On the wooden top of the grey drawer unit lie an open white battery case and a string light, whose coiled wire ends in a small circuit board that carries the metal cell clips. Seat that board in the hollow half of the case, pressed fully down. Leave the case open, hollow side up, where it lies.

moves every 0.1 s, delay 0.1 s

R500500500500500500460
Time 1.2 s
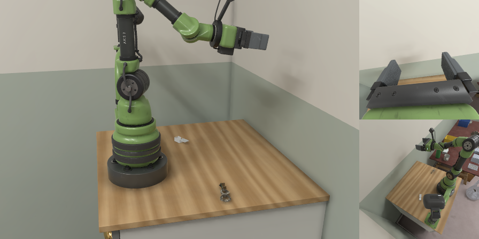C519 R551531500597517519519498402094

R503506499502501503460
R506516498506502509460
R511530496512505517472
R515543495517508524500
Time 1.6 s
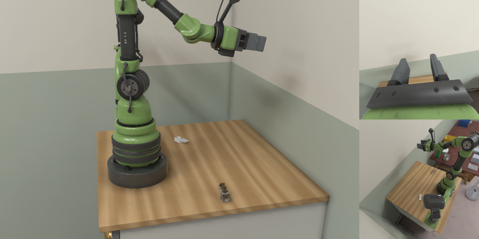C519 R552535499596523518517505402032

R516553493519512529500
R515559492520515531500
R511562490519518532500
R508563489517521532500
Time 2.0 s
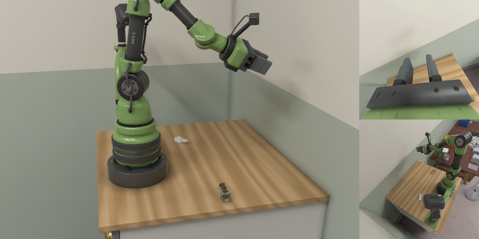C519 R557553497586549513498528404032

R505563487515523531500
R502563486512526530500
R498563484510528529500
R495562483507530528500
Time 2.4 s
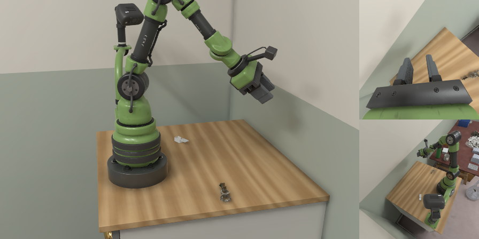C519 R558573492567574501462536415032

R492560482504532525500
R489559480501534523500
R487556478497536520500
R485554477494537518500
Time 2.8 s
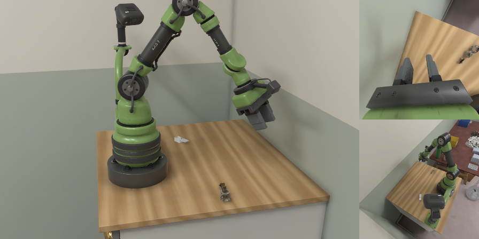C519 R555592486541590484426523436032

R484551476490537515500
R482548475487537512500
R483542476485535508500
R484536478484531505500
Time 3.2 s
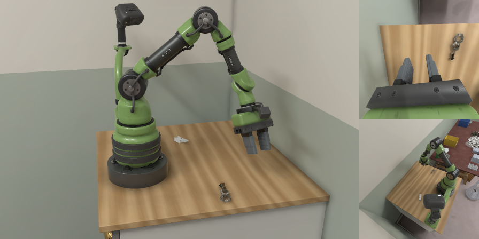C519 R550608479517591461405505470032

R487527483485525502500
R490520487488518500500
R493512492492511499500
R496506495
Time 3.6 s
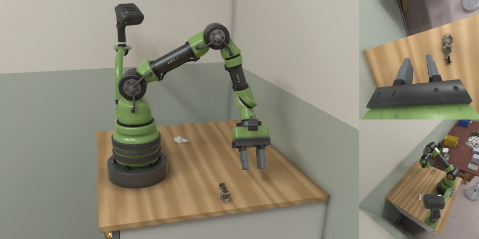C519 R547615474504584446400500492032

R498502498498502500500
hold
hold
hold
hold
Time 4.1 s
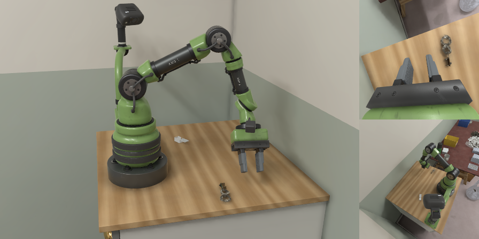C519 R546616473504583445400500494032

R487501499
R472502498
R456505496500498500500
R448509496500497500500
R454517496
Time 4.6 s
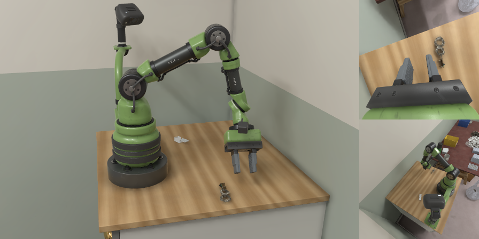C519 R537617473504583445400500493032

R466523498501498501500
R481523499
R491518500
hold
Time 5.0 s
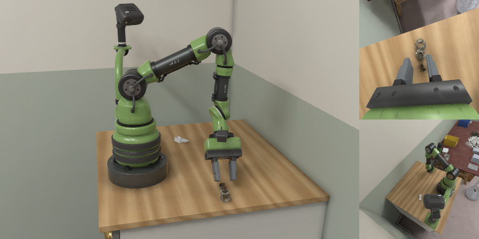C519 R527623472505583445400500490032

hold
hold
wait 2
R500500500500500500468
hold
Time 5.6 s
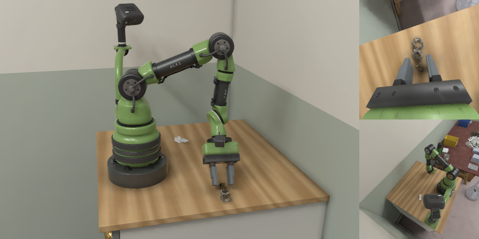C519 R527625472505584445400500490032

hold
hold
hold
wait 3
R500497500
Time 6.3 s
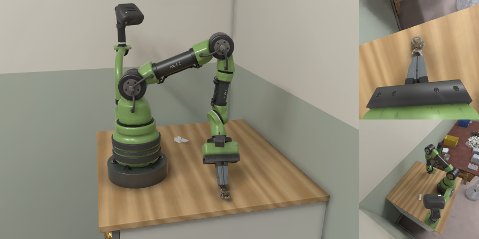C519 R526625472505584445400500490000

R501491500499501499500
R502487504499503499500
R503487511499507500500
R504488520499513500500
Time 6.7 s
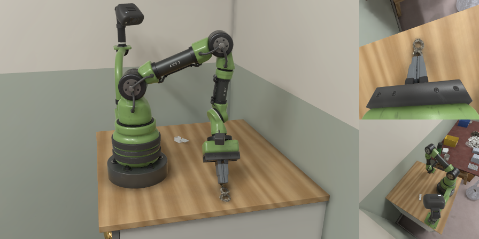C519 R527622472505583445400500492000

R504491528500518500500
R502493536500523500500
R498495544501528500500
R492496551501533500500
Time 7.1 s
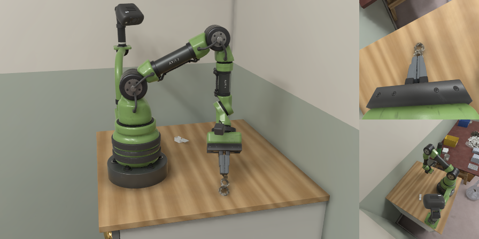C519 R528619481494583444401500512000

R486497557501537500500
R479498560501539500500
R474498560501541501500
R469499559501541501500
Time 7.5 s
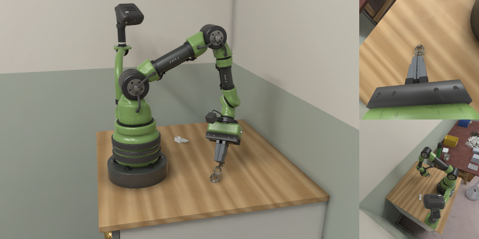C519 R524618498474583451413501549000

R465499558501542501500
R462499557501542500500
R460499555501542500500
R459499553500542500500
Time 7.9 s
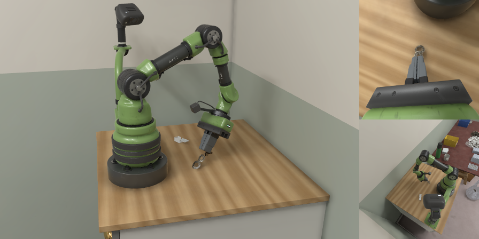C519 R513618517455583468442500581000

R458499550500542501500
R459500548500542501500
R460501545500542501500
R463501542500541500500
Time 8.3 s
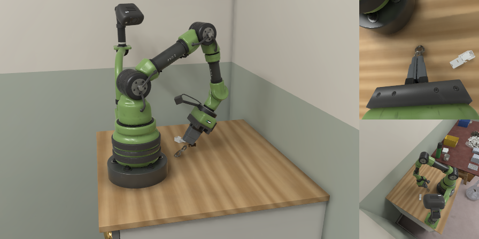C519 R500618533445583491483500599000

R466501538500540501500
R472502534500539500500
R476502529499538501500
R482503526499537500500
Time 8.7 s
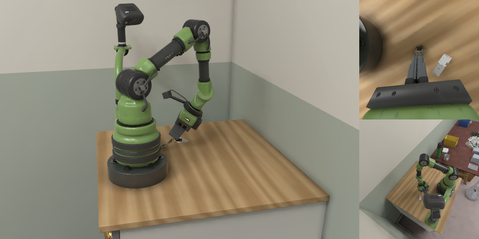C519 R490618546446583515525499597000

R487503523499536501500
R492503519500535500500
R497503516500533500500
R501503512500528500500
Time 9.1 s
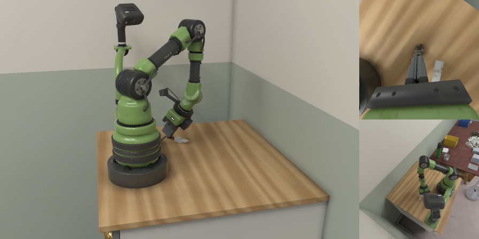C519 R485619553455583534560500580000

R503502509500522500500
R503501505500515500500
R503501503
hold
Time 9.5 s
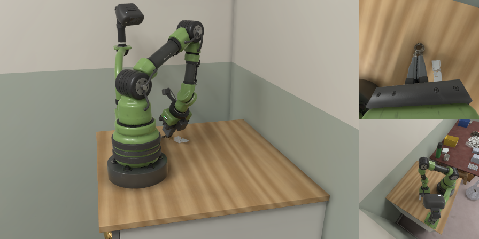C519 R486620556465583543577500564000

hold
R500500500
hold
hold
hold
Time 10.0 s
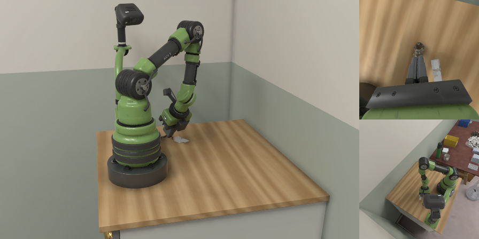C519 R486620556465583544578500562000

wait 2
R503500502501500498500
R506500505503500496500
R510500509506500493500
R514500511509500490500
R515500512510500489500
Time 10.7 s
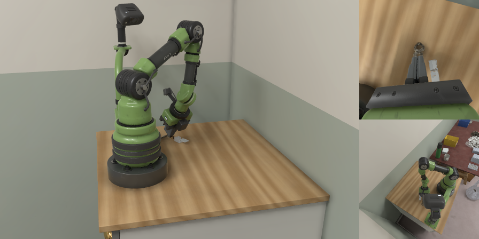C519 R488620558469583547578494562000

R515500512510500489500
R513500510508500491500
R510501508506500494500
R506502505504500496500
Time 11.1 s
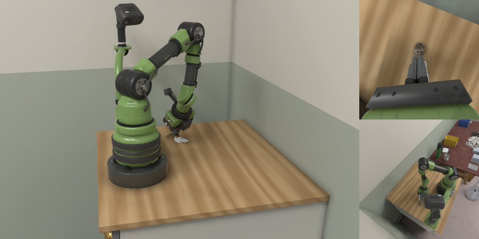C519 R493620561478580555576479561000

R503503503502500498500
R501503501
hold
hold
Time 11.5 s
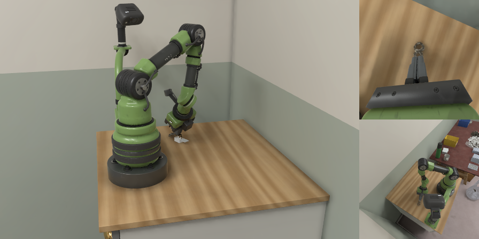C519 R494621562480580557576476560000

hold
hold
R500501500
R500502500
R500503500
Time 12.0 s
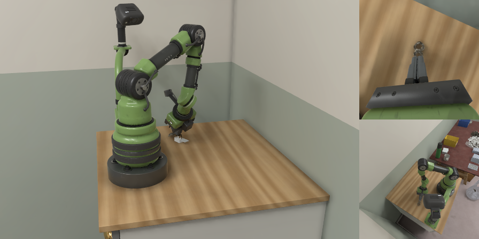C519 R494621562480580557576476560000

R500503500
hold
hold
R500501500
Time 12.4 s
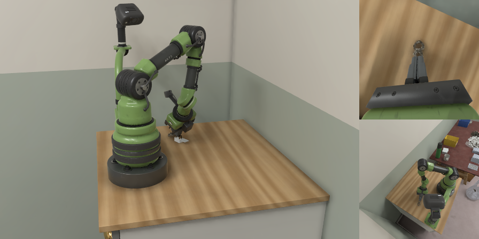C519 R494622562480580557576476560000

hold
hold
hold
R500500500500500501500
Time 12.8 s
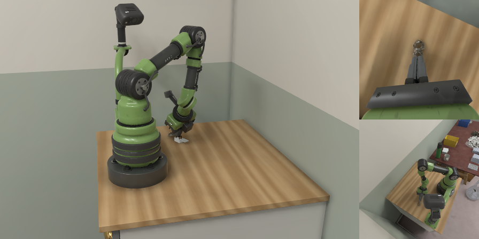C519 R494622562480580557576476560000

R500500500499500502500
R500501500
hold
R500503500
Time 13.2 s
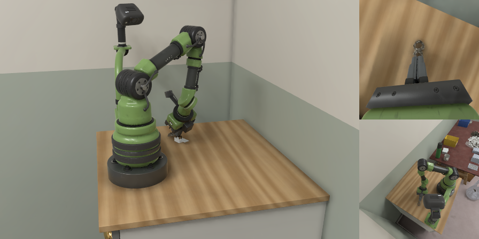C519 R494622562479580557576477561000

R500505500
R500506500
R500507500
R500506501497500503500
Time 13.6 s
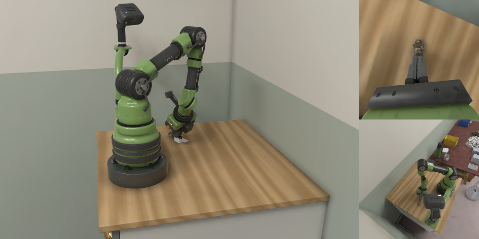C519 R494623562479579557576477560000

R500506501494500506500
R501506501491500508500
R501506502490500509500
R501507502490500510500
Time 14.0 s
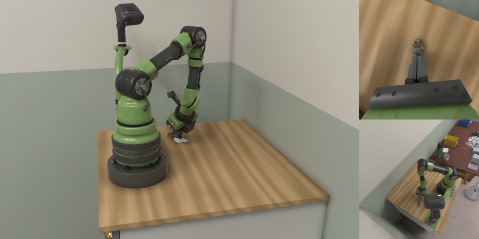C519 R494623563473582551578487562000

R501507502490500510500
R501507502
R501507501
R500504501498500502500
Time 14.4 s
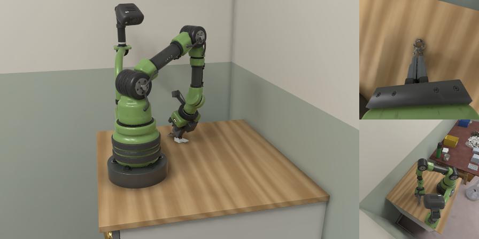C519 R495623563466583544578499562000

R500501500
R500500500
hold
hold
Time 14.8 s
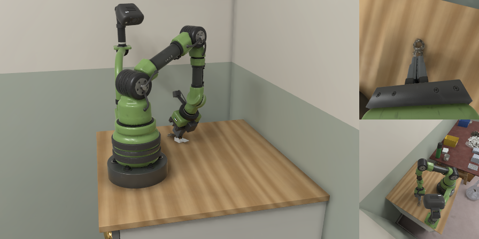C519 R495623563465583544578500562000

hold
R500500500500500500510
R499500500500500500508
hold
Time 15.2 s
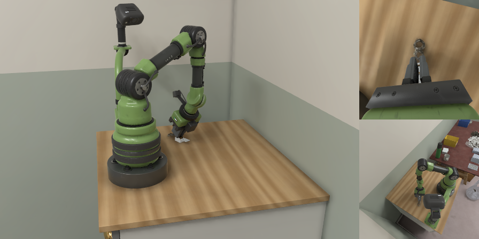C519 R495623563465583544578500562006

hold
R500499500
R500496500
R501493501
R503494501
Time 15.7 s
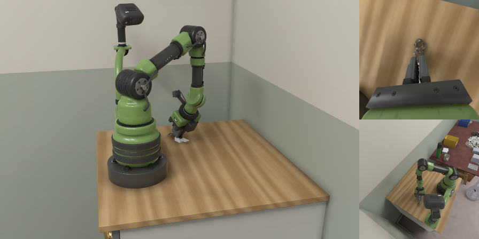C519 R495623563465583544578500562006

R504496502
R504501502
R503505501
R501508500
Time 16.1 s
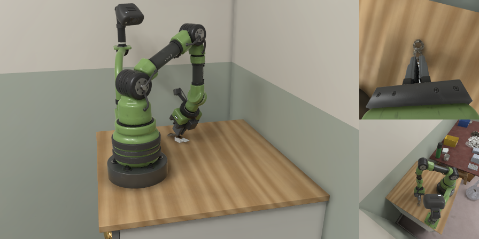C519 R496622563465583544578500562006

R500510500
R500512500
R500510500
hold
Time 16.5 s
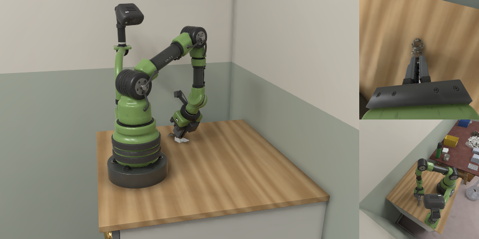C519 R496624563465583544578500562006

R500508500
hold
hold
R499502500
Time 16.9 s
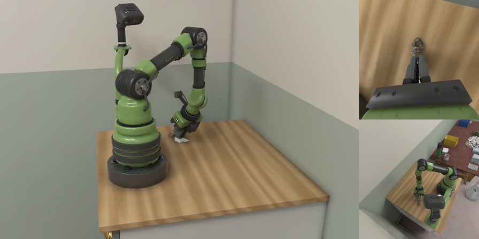C519 R496624563465582544578500562006

R499497500
R499490500
R500485501
R500486500
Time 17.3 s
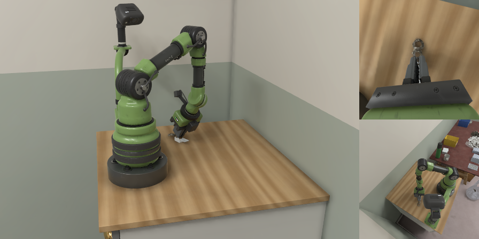C519 R496622563465583544578500562006

hold
hold
hold
hold
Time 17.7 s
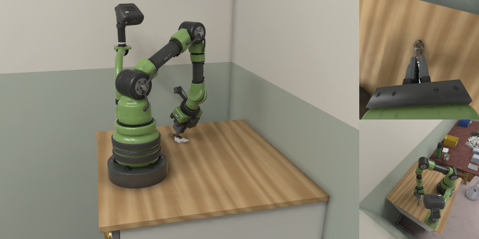C519 R496620563465583544578500562006

R500491499500500500540
R499482497500500500540
R497472492500500500540
R494467488500500500540
R493470486500500500540
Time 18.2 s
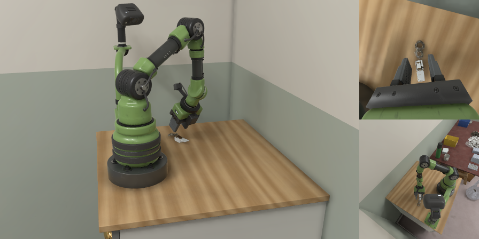C519 R495614562465583544578500562057

R493476487500500500527
R495485490
hold
hold
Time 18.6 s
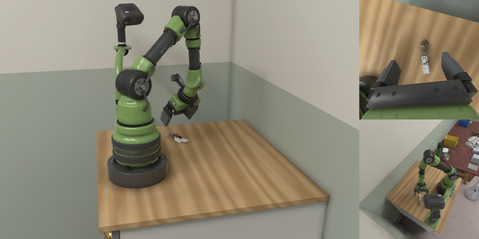C519 R493607558466583544578500562094

hold
hold
R502507505500500500460
R503515509499501500460
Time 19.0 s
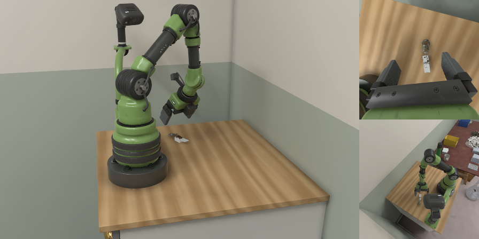C519 R493607558465583544578500562089

R505527514499502501460
R505535516499503501466
R504536513499503501500
R503533508499503501500
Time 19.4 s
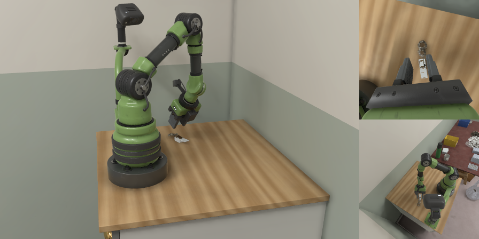C519 R495616563465583544580501560033

R502524504
R501516502499502500500
hold
R500504500
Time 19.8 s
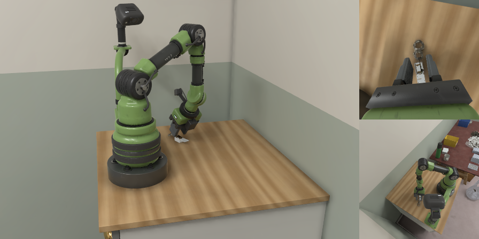C519 R495623564466583544581502559033

hold
hold
hold
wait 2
R500500500500500500467
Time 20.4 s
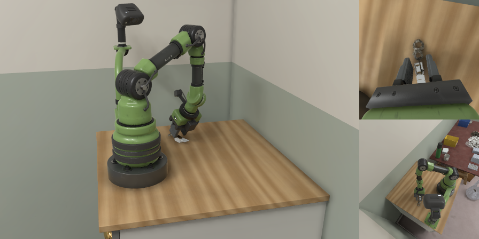C519 R495623564466584543581502558033

R500499500
hold
hold
hold
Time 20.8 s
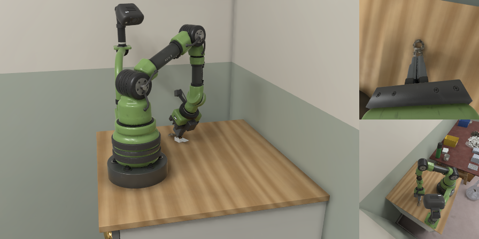C519 R495623564466584543581502558000

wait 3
R500501500
R500502500
R500503501
R500503501499499500500
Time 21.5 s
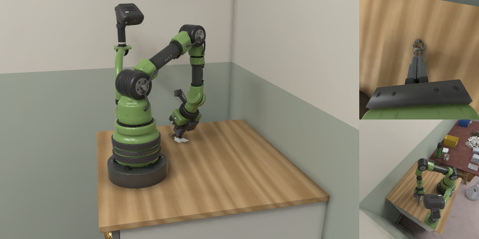C519 R495623564466583543581502558000

R500504501497499500500
R500504501496498500500
R500505501496498501500
R499505501496498501500
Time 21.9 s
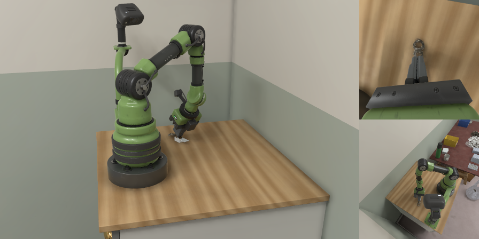C519 R495623564465585541580504559000

R499505501496497501500
R499505501496497501500
R499505501496497501500
R499506501496498501500
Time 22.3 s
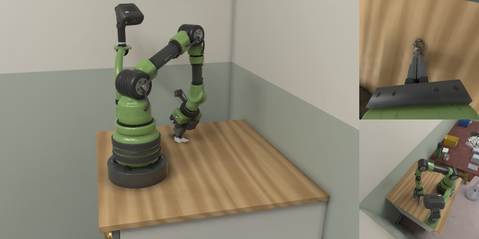C519 R495623564463586536579508561000

R499506501496498500500
R499506501497498500500
R499506501498498499500
R499506500500499497500
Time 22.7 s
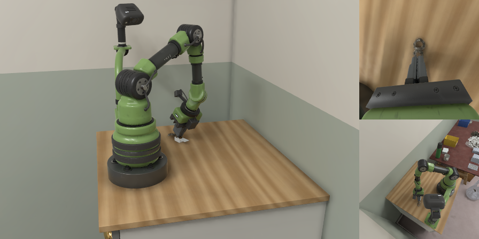C519 R495624564463587532577510562000

R499506500502500495500
R499506500504501494500
R499506500504501494500
R499507499503501495500
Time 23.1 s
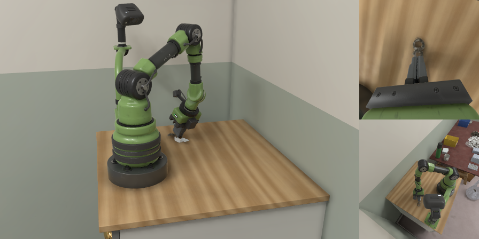C519 R495624564467588535578505562000

R499505499502500496500
R499502499
R499501499
hold
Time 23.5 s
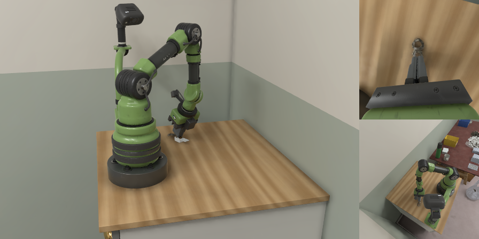C519 R495624564471588537578500562000

R500500499
hold
hold
hold
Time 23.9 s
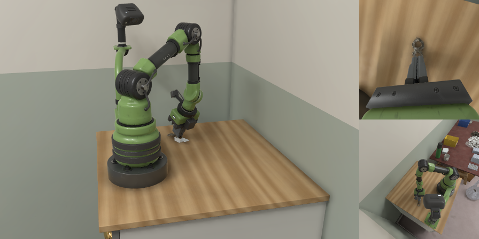C519 R495624564471588537578500562000

R500501500500500500533
hold
hold
hold
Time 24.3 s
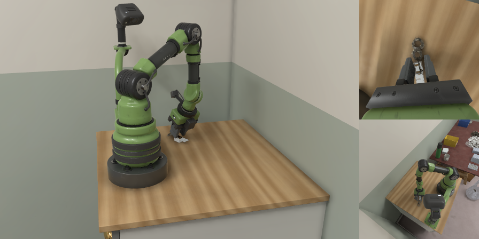C519 R495624564471588537578500562033

R500500500
R500499500
R500498500
hold
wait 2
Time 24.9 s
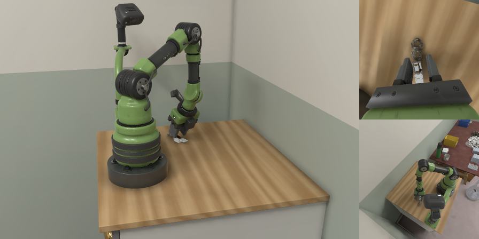C519 R495623564471588537578500562033

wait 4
R497499501504501503500
R495498502507502507500
R495498501507502507500
hold
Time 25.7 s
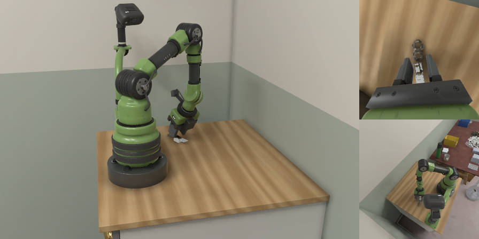C519 R494623564467585542579501561033

R499499500
hold
hold
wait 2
R500500500500500500467
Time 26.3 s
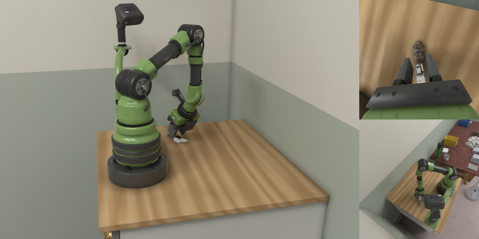C519 R494623564466583543579501561033

R500501500
hold
hold
hold
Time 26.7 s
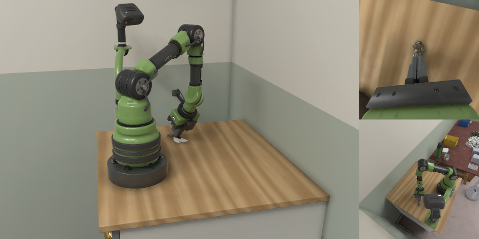C519 R494623564466583543579501561000

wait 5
R500501500
R499503501
R499504501501500499500
R498506501503499496500
R497507500505498494500
R497507499507497491500
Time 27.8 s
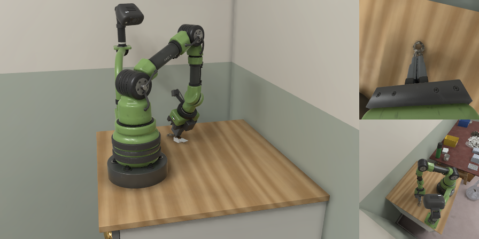C519 R493623564468583545579497561000

R496507499509497489500
R496507498509496488500
R496507498509496489500
R497507498506497491500
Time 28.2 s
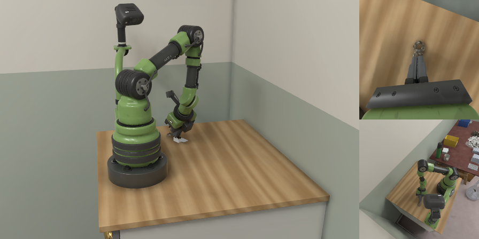C519 R493623564477581553576481562000

R497506499503497496500
R498504499499497501500
R499503500495497505500
R499503500493497508500
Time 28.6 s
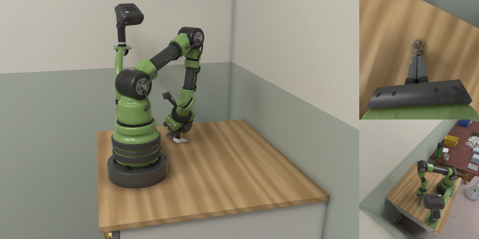C519 R492624563477581554574479564000

R500503500491497509500
R500503500491498509500
R501503501491498509500
R501503501491498508500
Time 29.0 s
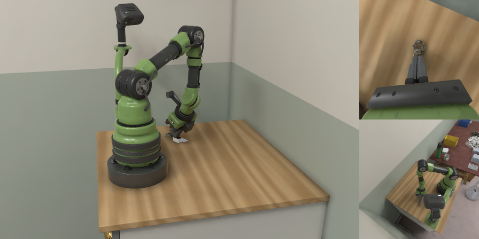C519 R492624564467583545573492567000

R501503501493498507500
hold
hold
hold
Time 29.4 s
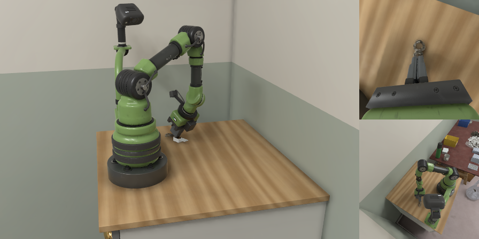C519 R493624564462583540573500569000

hold
hold
R500501500
R500499500
hold
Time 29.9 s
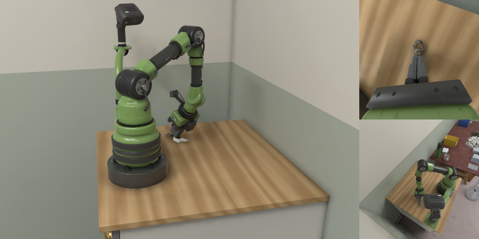C519 R493624564462583540573500569000

hold
hold
hold
R500500500500500500533
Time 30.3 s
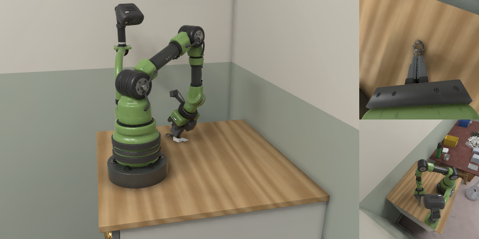C519 R493623564461583540572501569000

hold
hold
hold
R500498500
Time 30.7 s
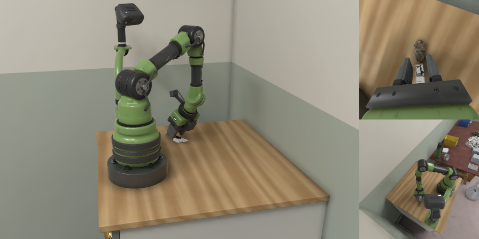C519 R493623564461583540572501569033

R500493499
R500492499
R500493500
hold
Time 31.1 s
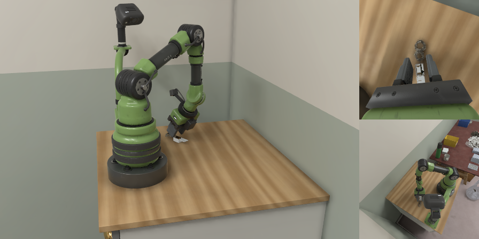C519 R493622564462583540572500569033

hold
hold
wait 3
R504500502500501500500
R508500505500502499500
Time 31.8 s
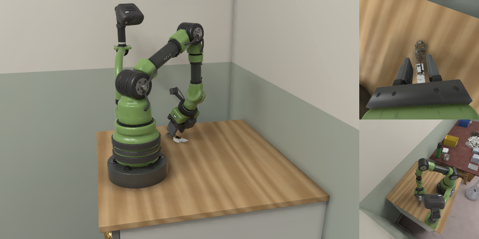C519 R493621564461583540572501569033

R512501507500503499500
R513501507500503499500
R510503505
R506505503500502500500
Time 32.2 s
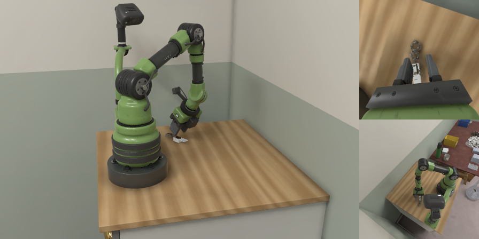C519 R496621566463584541574500567033

R502506501
R501507501
R500507501
R500509501
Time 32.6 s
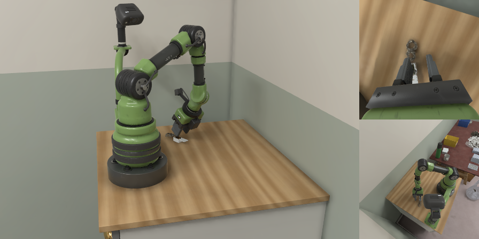C519 R497623566464583541575500566033

R499510501
R499511500
hold
hold
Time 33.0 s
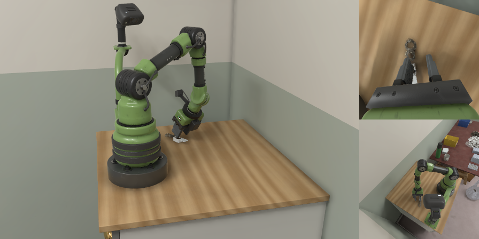C519 R497624566463583541575501566033

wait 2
R499503500
R500497500
R500490500
R500484500
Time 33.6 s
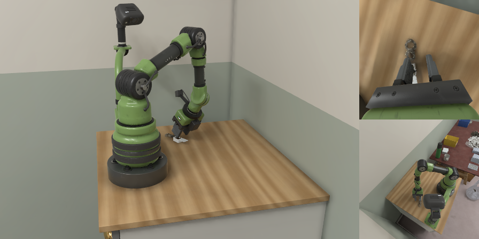C519 R497624566463584541575501566033

R500485500
hold
hold
hold
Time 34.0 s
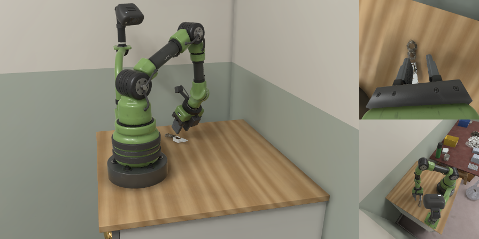C519 R497620566464584541575500566033

hold
R500491499500500500540
R501483499500500500540
R502473496500500500540
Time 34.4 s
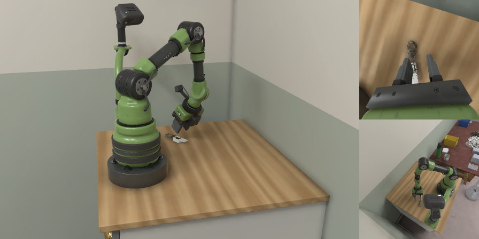C519 R497618566464584541575500566056

R503467494500500500527
R503469493
R502474493
R502484495
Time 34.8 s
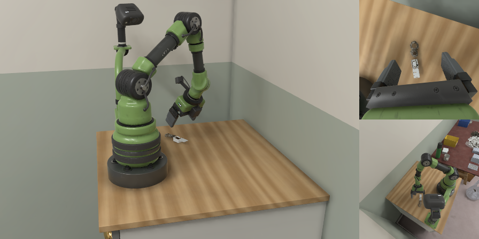C519 R498609564464584541575500566093

hold
R500497499
hold
hold
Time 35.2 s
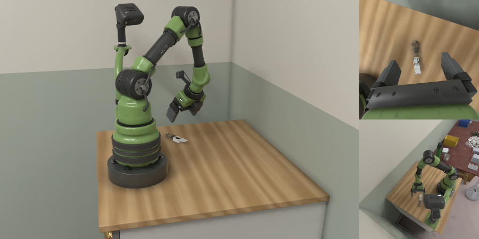C519 R498606563464584541575500566093

hold
hold
hold
hold
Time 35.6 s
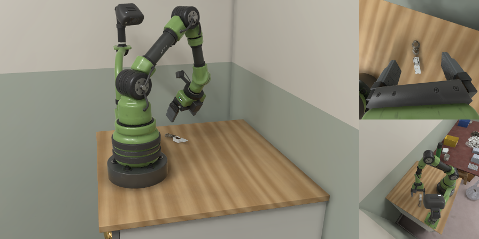C519 R498606563464584541575500566093

hold
hold
hold
hold
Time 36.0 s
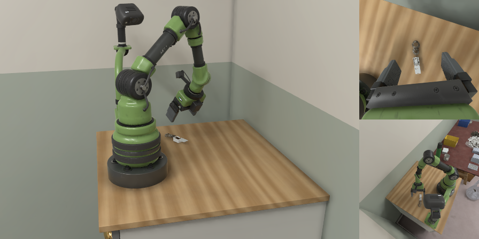C519 R498606563464584541575500566093

done
